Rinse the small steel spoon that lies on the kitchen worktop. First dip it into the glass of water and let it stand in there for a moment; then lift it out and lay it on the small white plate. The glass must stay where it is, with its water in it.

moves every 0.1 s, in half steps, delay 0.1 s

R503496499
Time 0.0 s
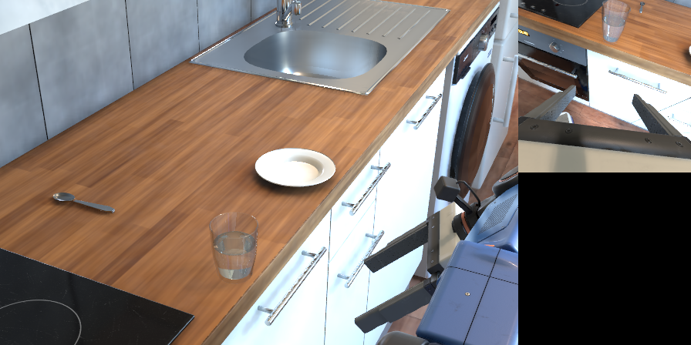C529 R538668462429569517521498598128

R497490501
R491480504
R479466511
R465450519498502496500
R452436525497502493500
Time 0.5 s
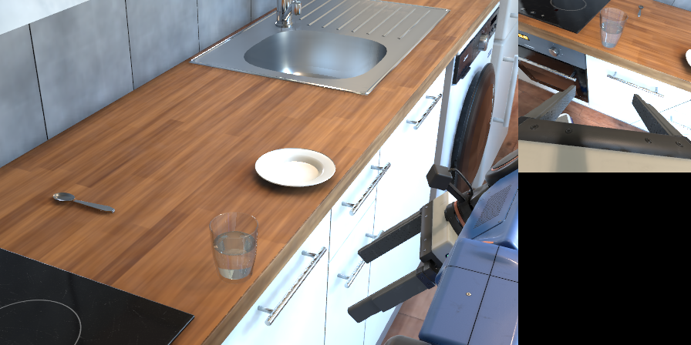C529 R535663464430569516521498598128

R442428530498502492497
R434428535496504491500
R428432538496504491486
R426436541498504492500
R423442542497504493474
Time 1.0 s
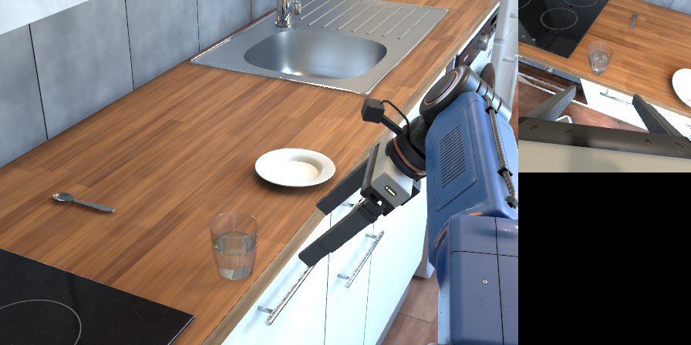C529 R518645473437576516524500597126

R417448543497504493500
R415454544496504491489
R414462546496504491500
R413468548497504493488
R410474548497504493500
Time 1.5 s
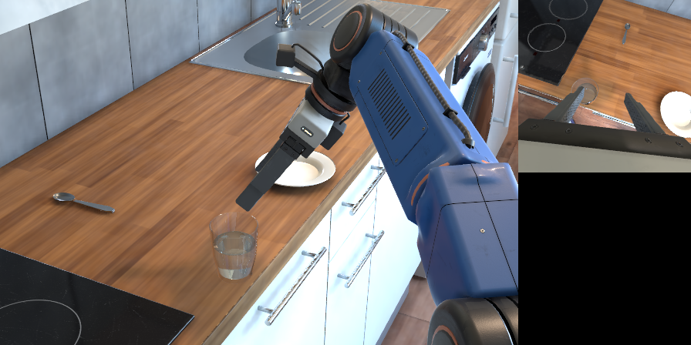C529 R495634485446583515527501596080

R410480548498504492489
R409490550498504492500
R407496549498504492488
R407504549498504492500
R408510547498504492489
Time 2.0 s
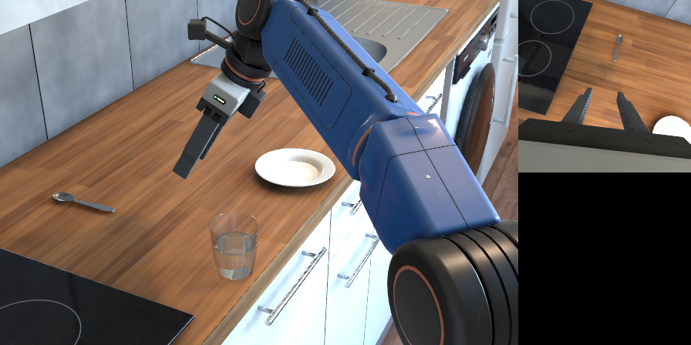C529 R470631498454588514531501595056

R411520547497504493500
R414530546497504493497
R417540543498504492500
R421548541498506492500
R429556536498506492500
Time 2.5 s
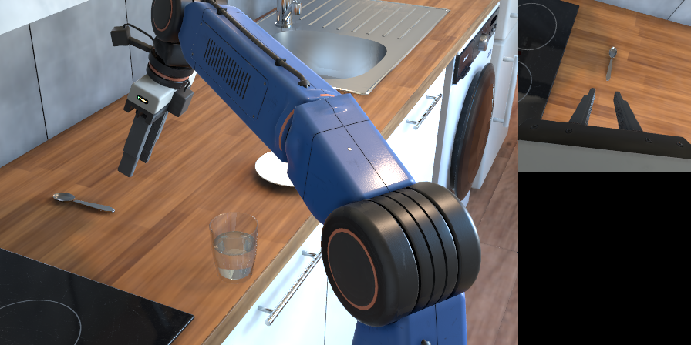C529 R446640511463592513535501594042

R439562531498504492500
R455560524499502495500
R468554518499502497500
R479540511
R487526506
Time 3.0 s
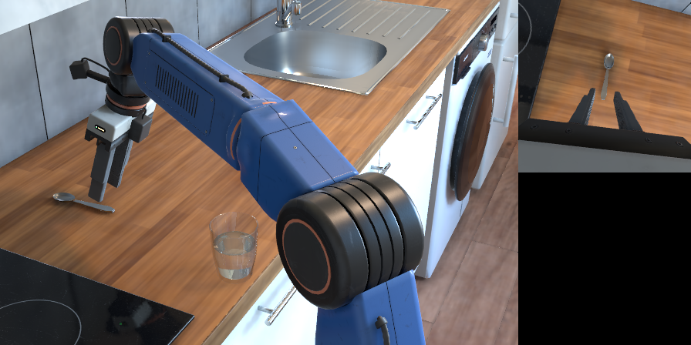C529 R433656518469594513538500592042

R496512502
R500502500
hold
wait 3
R504494498
R505492499
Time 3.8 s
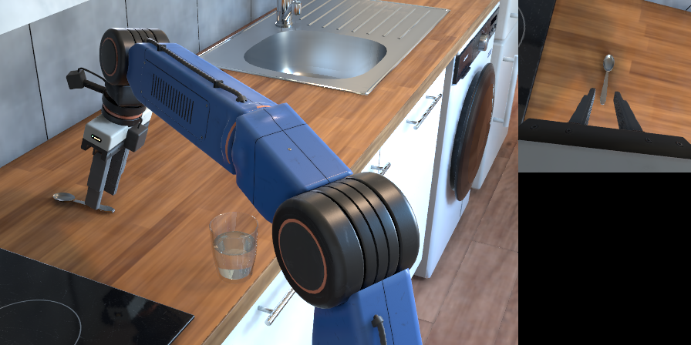C529 R431659519469594513538500592042

R505492499
hold
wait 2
R502500497
R503506495
R505506496
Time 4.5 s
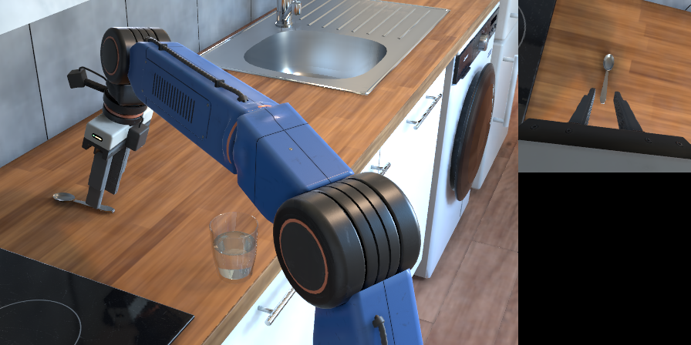C529 R432659518469594513538500592042

R507506497500502500500
R507506497
R505506496500500500490
R505506496
R504506498
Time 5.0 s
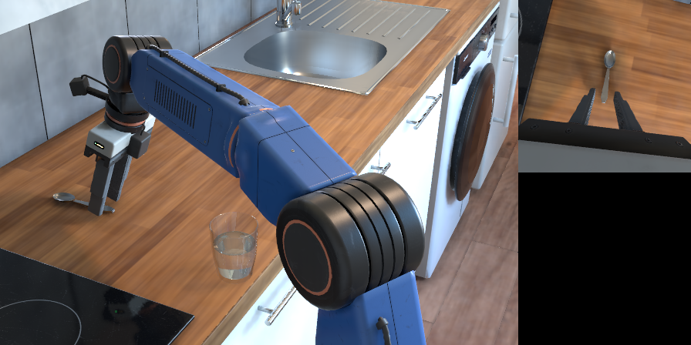C529 R432662518469594513539500592042

R504504498
R504504498
R504504498
R503496499
hold
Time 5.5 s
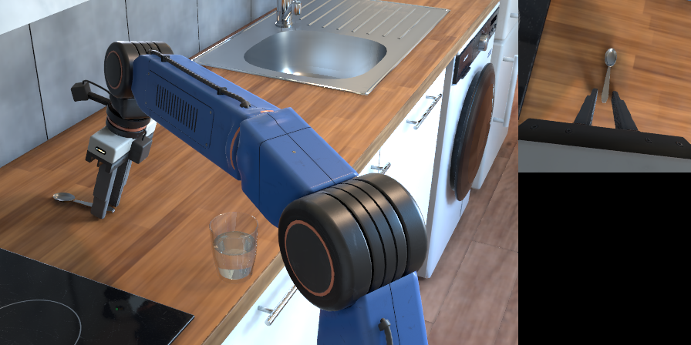C529 R433664517469594513538500592032

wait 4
R503494499
hold
hold
R502494497500502500468
hold
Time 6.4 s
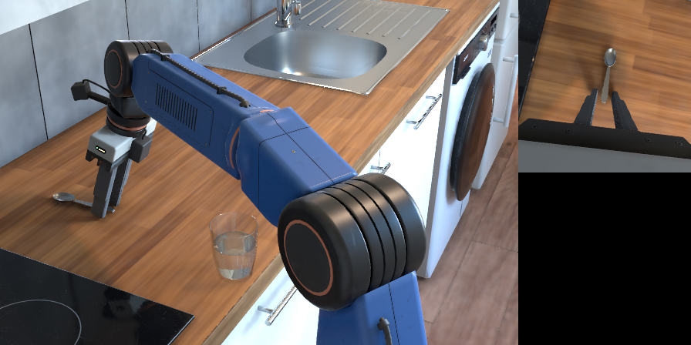C529 R433664518469594513538500592032

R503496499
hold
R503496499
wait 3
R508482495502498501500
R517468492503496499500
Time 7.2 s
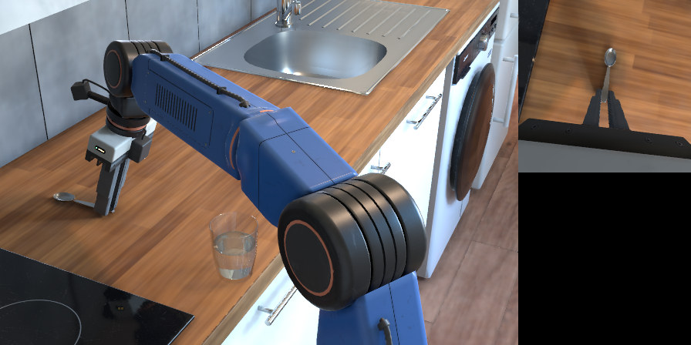C529 R433664518469594513539500592015

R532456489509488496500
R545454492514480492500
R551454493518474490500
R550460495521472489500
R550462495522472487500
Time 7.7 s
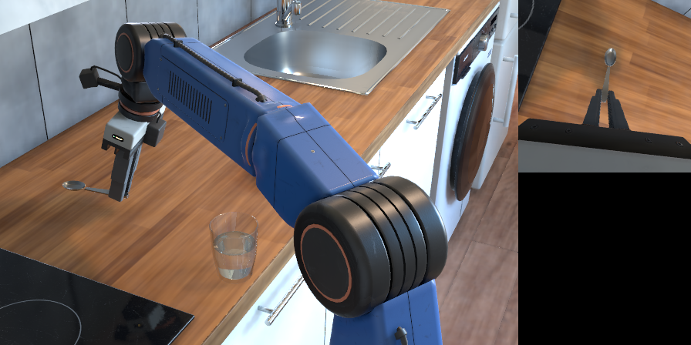C529 R441654516472594518526490596015

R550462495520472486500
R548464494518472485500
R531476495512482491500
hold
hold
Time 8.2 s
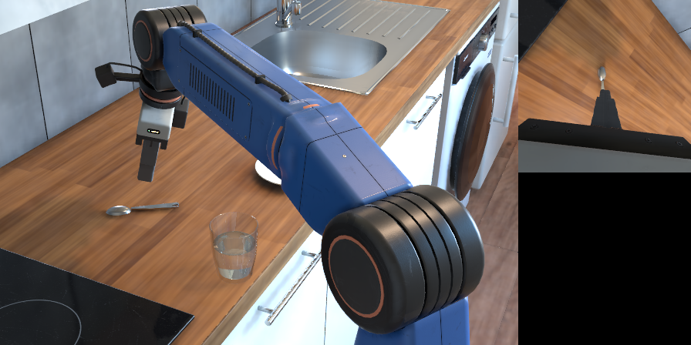C529 R452646514476593528501472596000

hold
R508498502497498501540
R512502507495494501540
R516510512486490503540
R519518514479486504540
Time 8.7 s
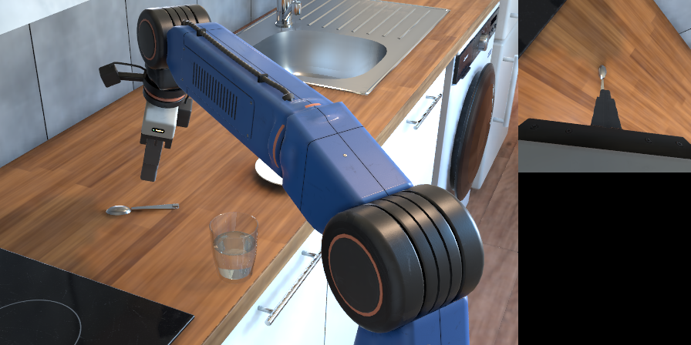C529 R453647515475594525499474596000

R521528515474482505532
R521532512473480507500
R517528510475482506500
R514522508481486505500
R510514503488492504500
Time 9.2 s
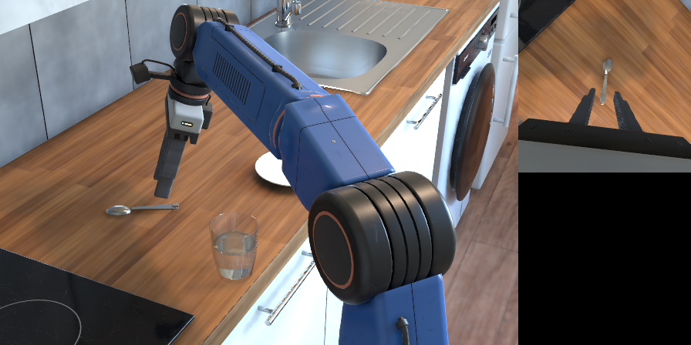C529 R458655519469595501484494599042

R508510502493496503500
hold
hold
hold
hold
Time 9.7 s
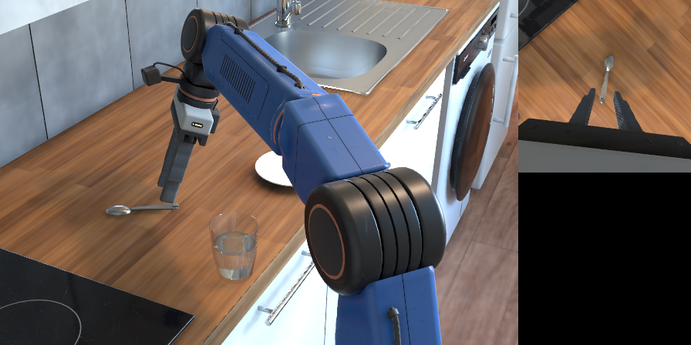C529 R459658520468594493481500598042

R502500497
R502504497500502500500
R502506497500504500500
R502504497500504500500
R502504497500504500500
R501504498500504500500
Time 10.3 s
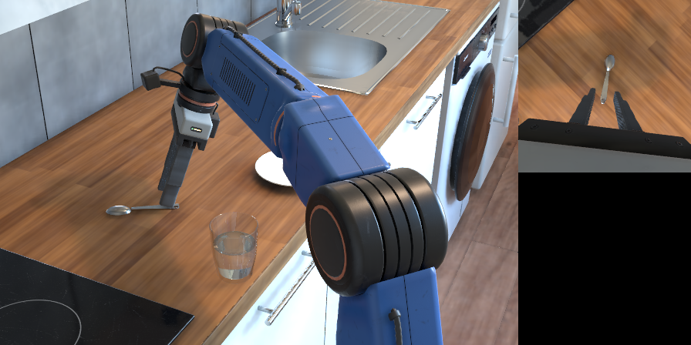C529 R459660520468594494483500598042

R501506498500504500500
R503506499502504501490
R504504498
R504504498500500500500
R503504499
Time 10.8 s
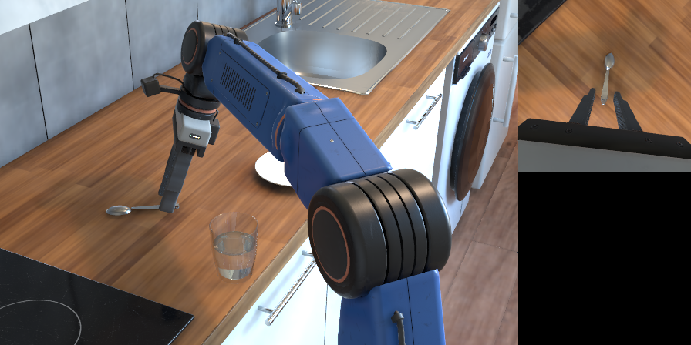C529 R459662519467594495486500599042

R503504499
R505504499
R505504499
R503496499
hold
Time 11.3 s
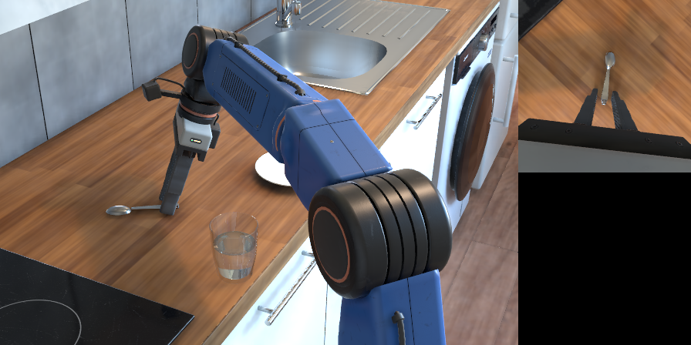C529 R459664519467594495485500599032

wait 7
R503496499500500500468
hold
hold
hold
hold
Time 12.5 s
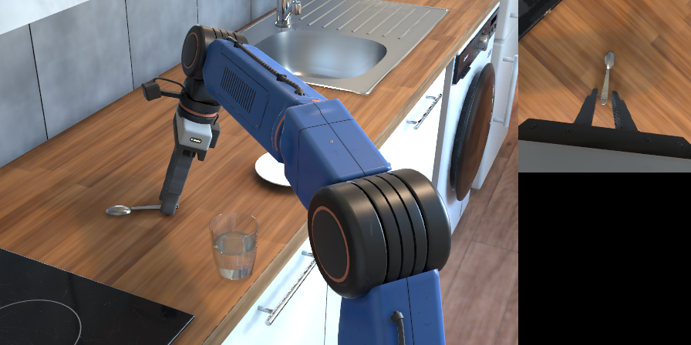C529 R459664520467594495485500599029

hold
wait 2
R506482494503500499500
R511466493504498498500
R520450491512490496500
R526444492519484493500
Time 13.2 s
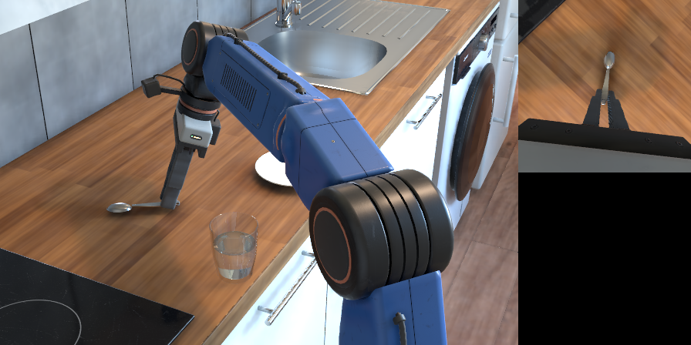C529 R460660519469595497484498599015

R530438490524480491500
R531442488526476488500
R533444485527476486500
R532446482527476486500
R533448480525476485500
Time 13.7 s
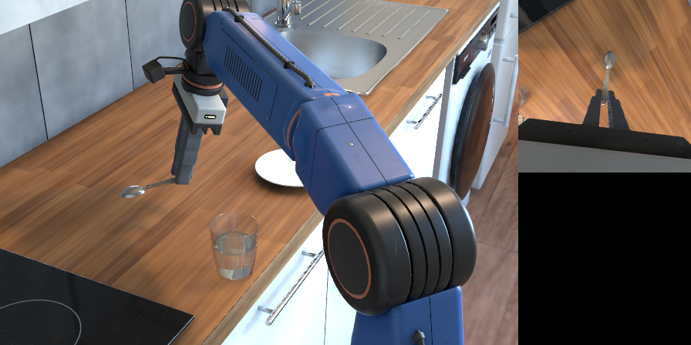C529 R467647516477597511466481592015

R534450479525476482500
R532450478525476482500
R530450474525476482500
R531452472523478481500
R529456471522478479500
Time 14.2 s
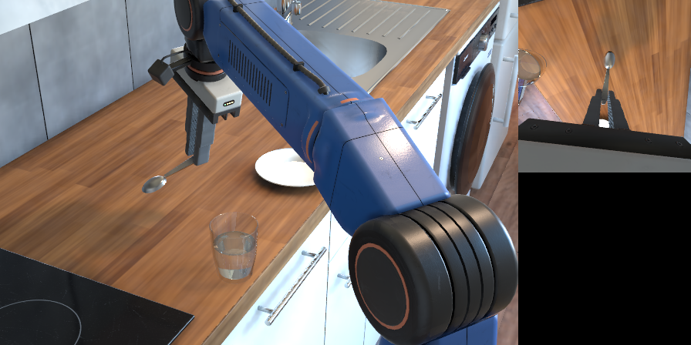C529 R475634511487595529443468576015

R528458470522478479500
R525458466522478479500
R527460463521478477500
R526462462520478475500
R524464461520480475500
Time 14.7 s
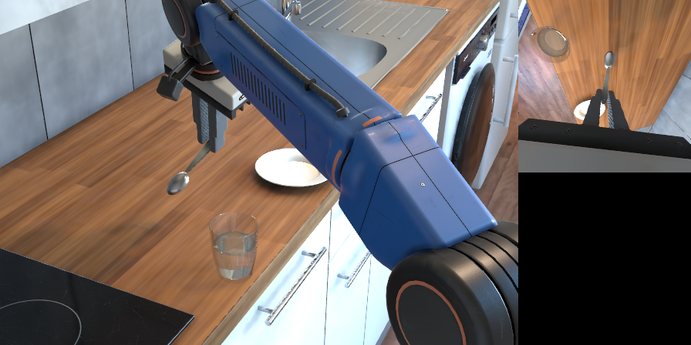C529 R482624502497588547423469555015

R523468458520480475500
R524472456518480474500
R523474455517480473500
R520480456517482473500
R520484456516484474500
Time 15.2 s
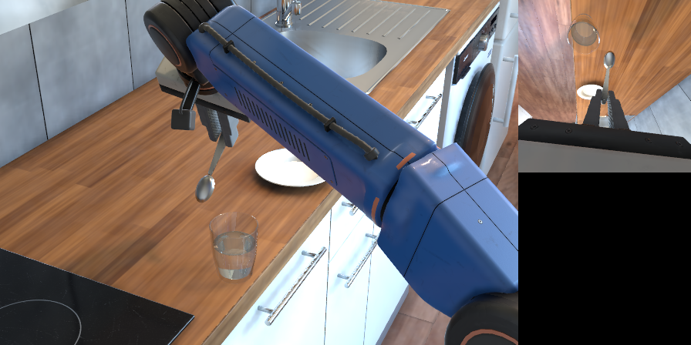C529 R487617491508578562408482534015

R519492460513486478500
R517498464510488480500
R517504473506492487500
R516506482503496495500
R511506490501500498500
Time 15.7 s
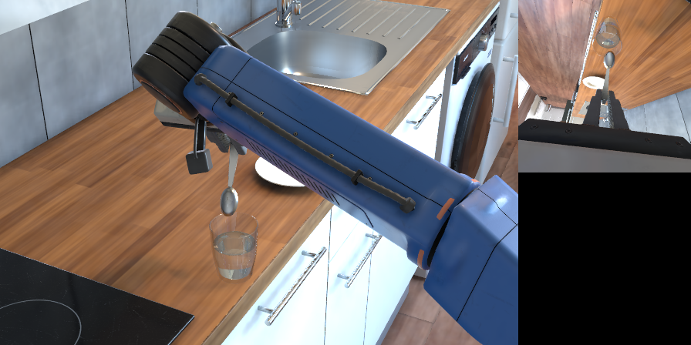C529 R492616482514568572402497522015

hold
hold
hold
R504508498
R502522497
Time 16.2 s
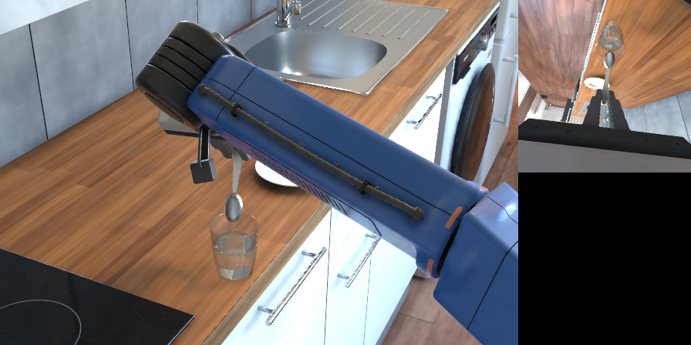C529 R492617481515568572402498522015

R503540495
R502554492
R502560492
R501558494
R501548494
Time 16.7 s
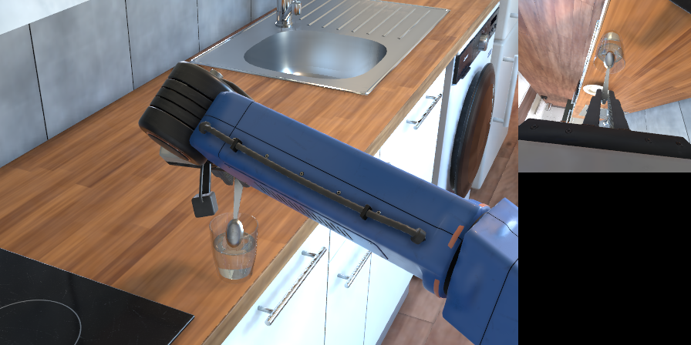C529 R493629480515568572402498522015

R503536495
R502522497
R502512497500500500524
R501504498
hold
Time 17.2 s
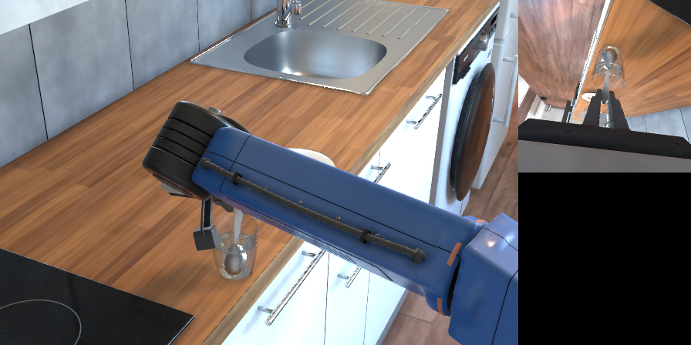C529 R492639479515568572402498522015

hold
hold
hold
hold
hold
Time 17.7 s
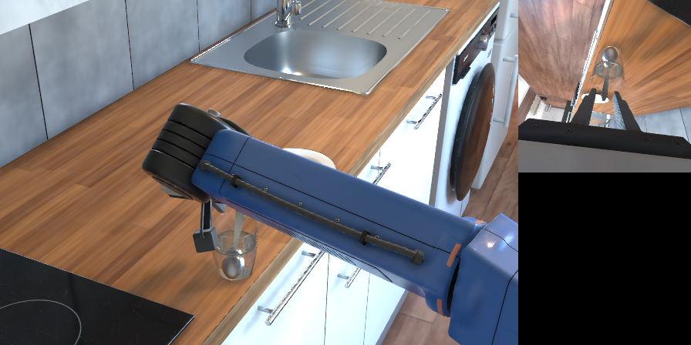C529 R492639479515568572402498522039

hold
hold
hold
hold
hold
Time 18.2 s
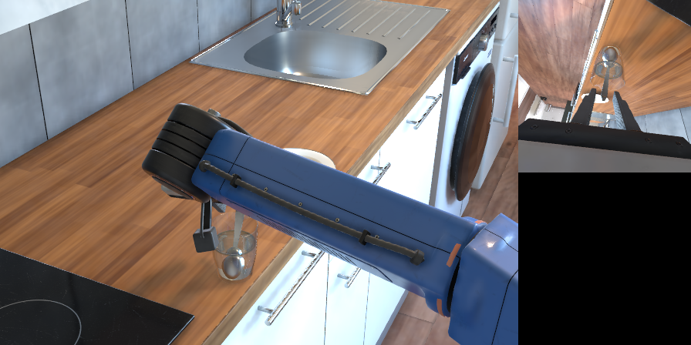C529 R492639479515568572402498522039

hold
hold
hold
hold
hold
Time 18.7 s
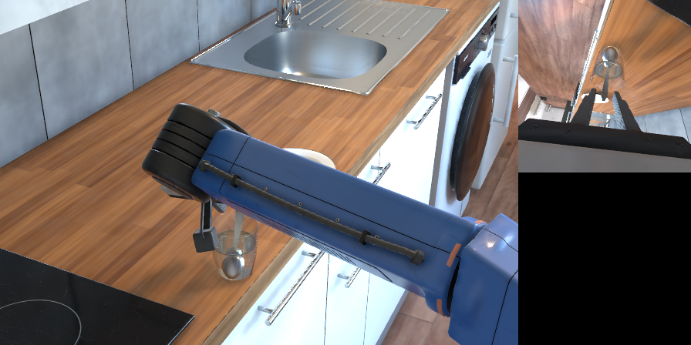C529 R492639479515568572402498522039

hold
hold
hold
hold
hold
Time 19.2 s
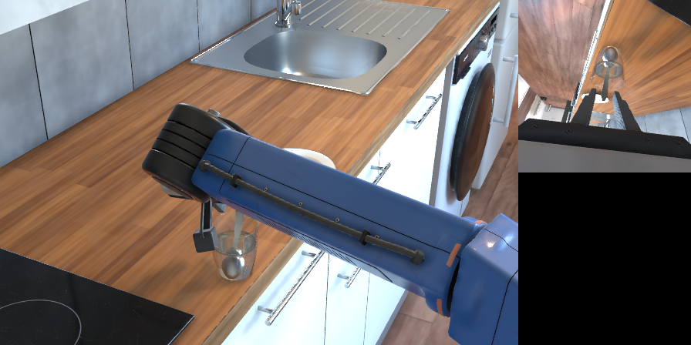C529 R492639479515568572402498522039

hold
hold
hold
R503498502492498502500
R506500506482498503500
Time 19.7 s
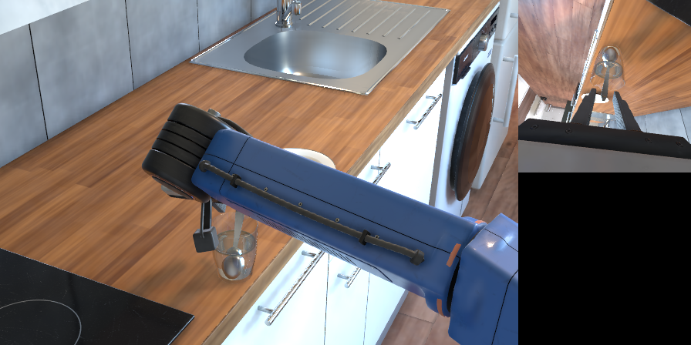C529 R492639479515568572402498522039

R505502510471500506500
R506504513465500507500
R504502512469498505500
R505500508477498503500
R502498504487500502500
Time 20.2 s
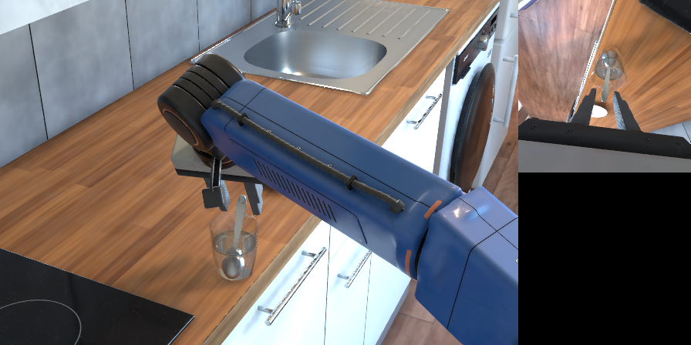C529 R493640482511584554402499520039

hold
hold
R504496498500500500462
hold
hold
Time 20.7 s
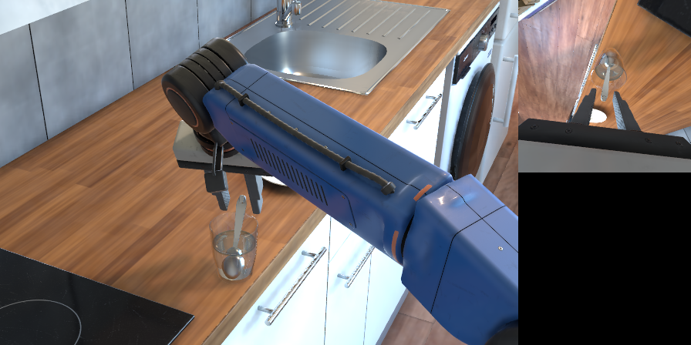C529 R493641482510587549402500520039

R503498499
hold
hold
hold
hold
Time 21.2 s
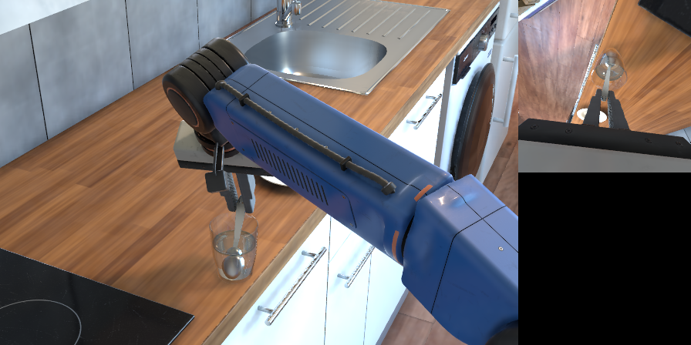C529 R493641482510587549402500520015

R502490501
R503480502
R506464506
R505448510
R505428515
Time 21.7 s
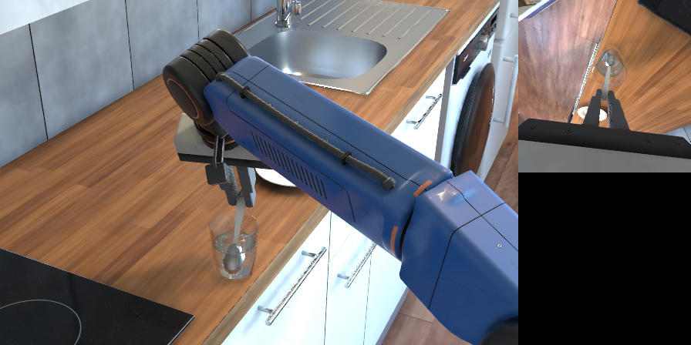C529 R494637483510587549402500520015

R507418519
R513414529501504503500
R520422540500508504500
R534450549499518513500
R543482552497528520500
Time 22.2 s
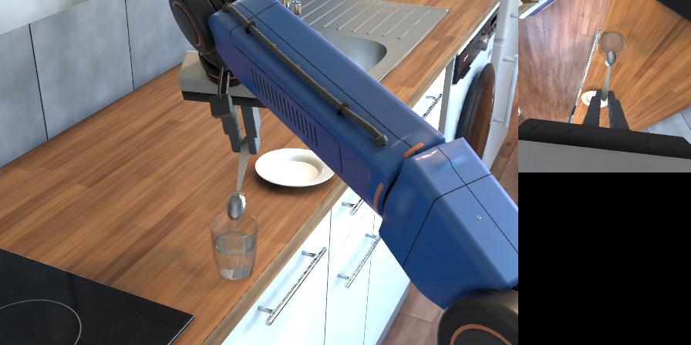C529 R496618490509587548403498523015

R549500551496532521500
R547506550496532521500
R546510544495532523500
R544512543495532523500
R542514542495532520500
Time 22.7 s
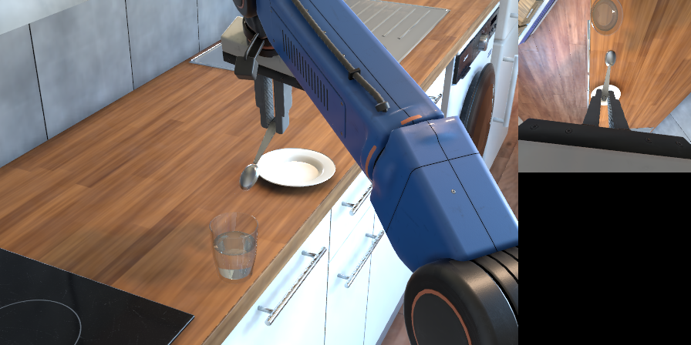C529 R507618503504591542415481549015

R542516539495532520500
R540520538495534520500
R538520534493534519500
R536522533493534519500
R534524532491534518500
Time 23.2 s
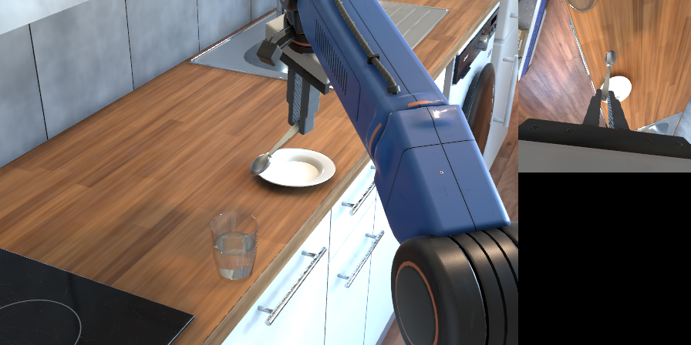C529 R517623514498593537438470573015

R531524530491532518500
R529524529491532518500
R527524528491534518500
R526524527490534517500
R521526527490534517500
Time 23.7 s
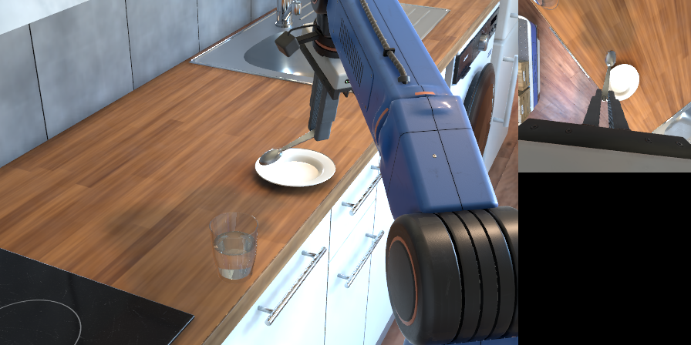C529 R525631522492595530469469590015

R519526526490534517500
R517526522489534514500
R514526523488534516500
R512526523488534516500
R510526522488534516500
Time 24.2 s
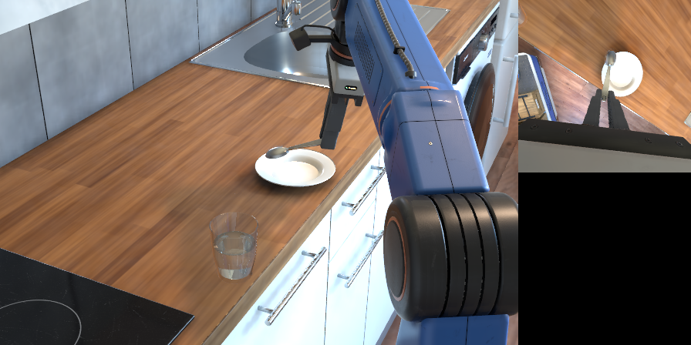C529 R529638529486596524503476597015

R506528520487534513500
R506526520487534513500
R504526521486532512500
R500526519486532512500
R499530521488528512500
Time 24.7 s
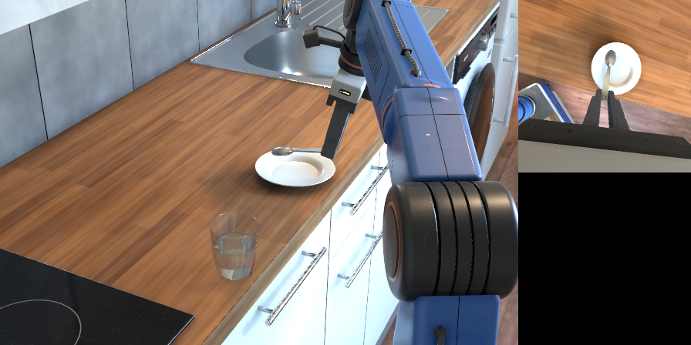C529 R530647535480596517535491593015

R501530522490522508500
R503526518495514504500
R504522512
R504510505
hold
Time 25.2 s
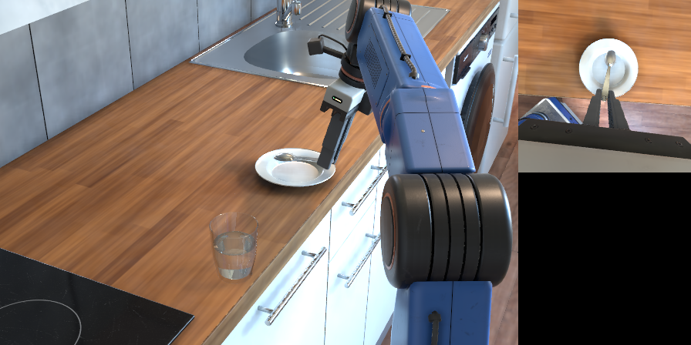C529 R530655541477596514551500586015

hold
R501496498499500502500
hold
R503496499
hold
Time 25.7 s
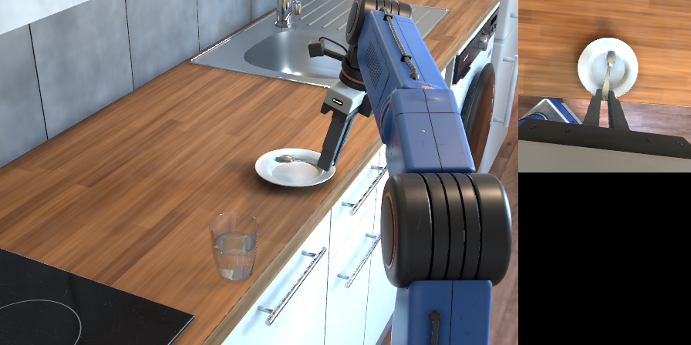C529 R530655541476596514551500586015

R503500499
R502506497
R502508497499500497500
R502508497
R504508498
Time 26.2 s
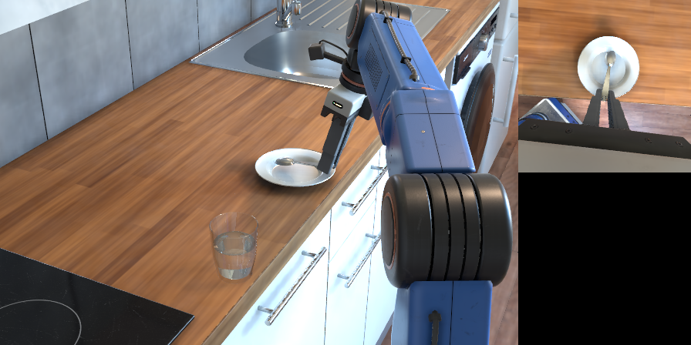C529 R530657541477596513551500586015

R504504498
hold
hold
hold
R501496498500500500511
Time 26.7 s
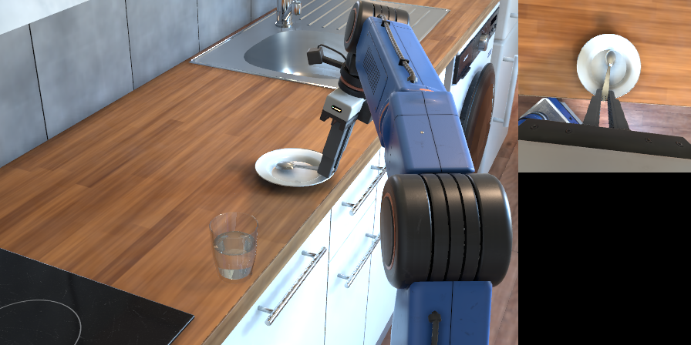C529 R530659541478597513551500586015

hold
hold
hold
hold
hold
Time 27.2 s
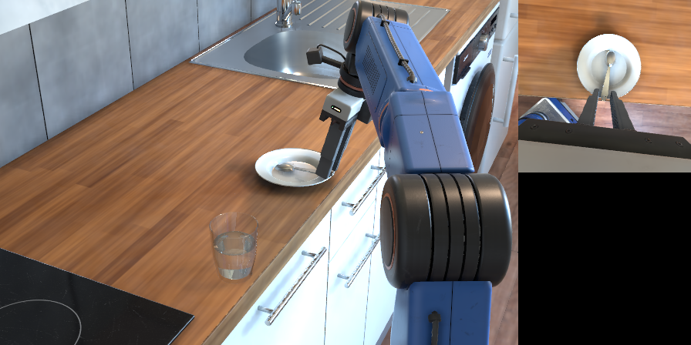C529 R530658540478597513551500586026

R503490499
R504478498
R507460492500500500507
R508436486
R512420479500500500535
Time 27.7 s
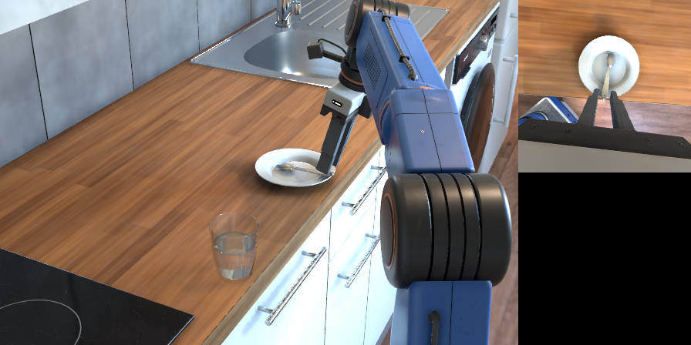C529 R530655540478597513551500586026

R517414473
R518420471
R516432474
R511450481
R507466488
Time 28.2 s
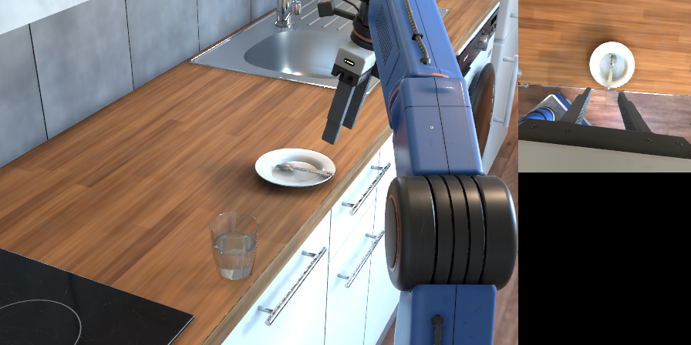C529 R534635534478597513551500586061

R506480494
R505490496
hold
hold
hold
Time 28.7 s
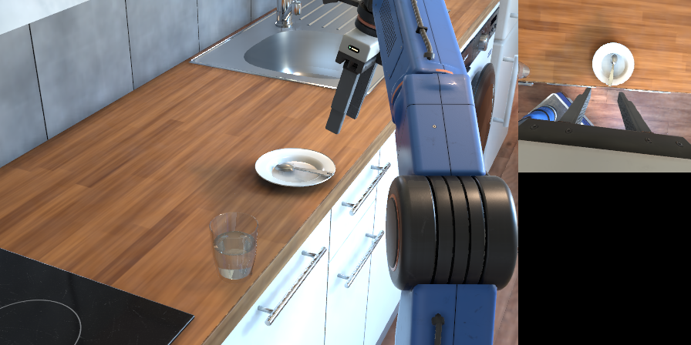C529 R535630532478597513551500586061

hold
hold
R503498499
hold
hold
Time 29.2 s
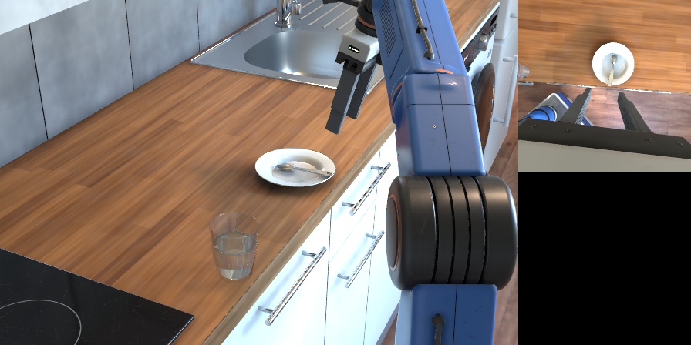C529 R535630532478597513551500586061

hold
hold
hold
hold
hold
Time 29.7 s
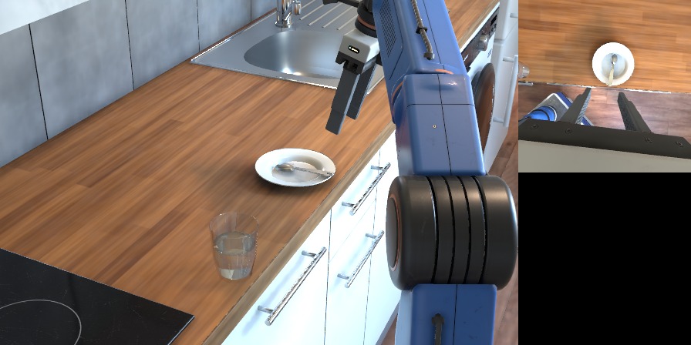C529 R535631532478597513551500586061

hold
hold
hold
hold
hold
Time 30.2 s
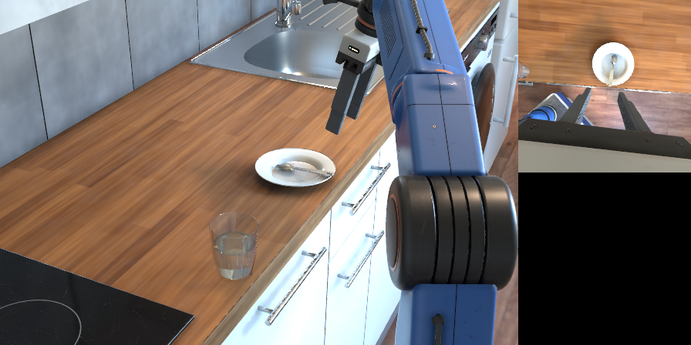C529 R535631532478597513551500586061

hold
hold
hold
hold
hold
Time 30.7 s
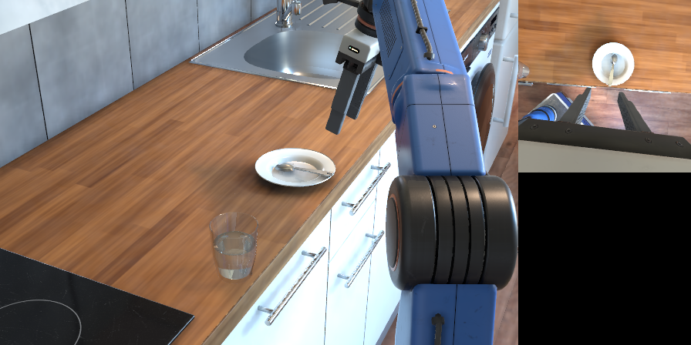C529 R535631532478597513551500586061

done
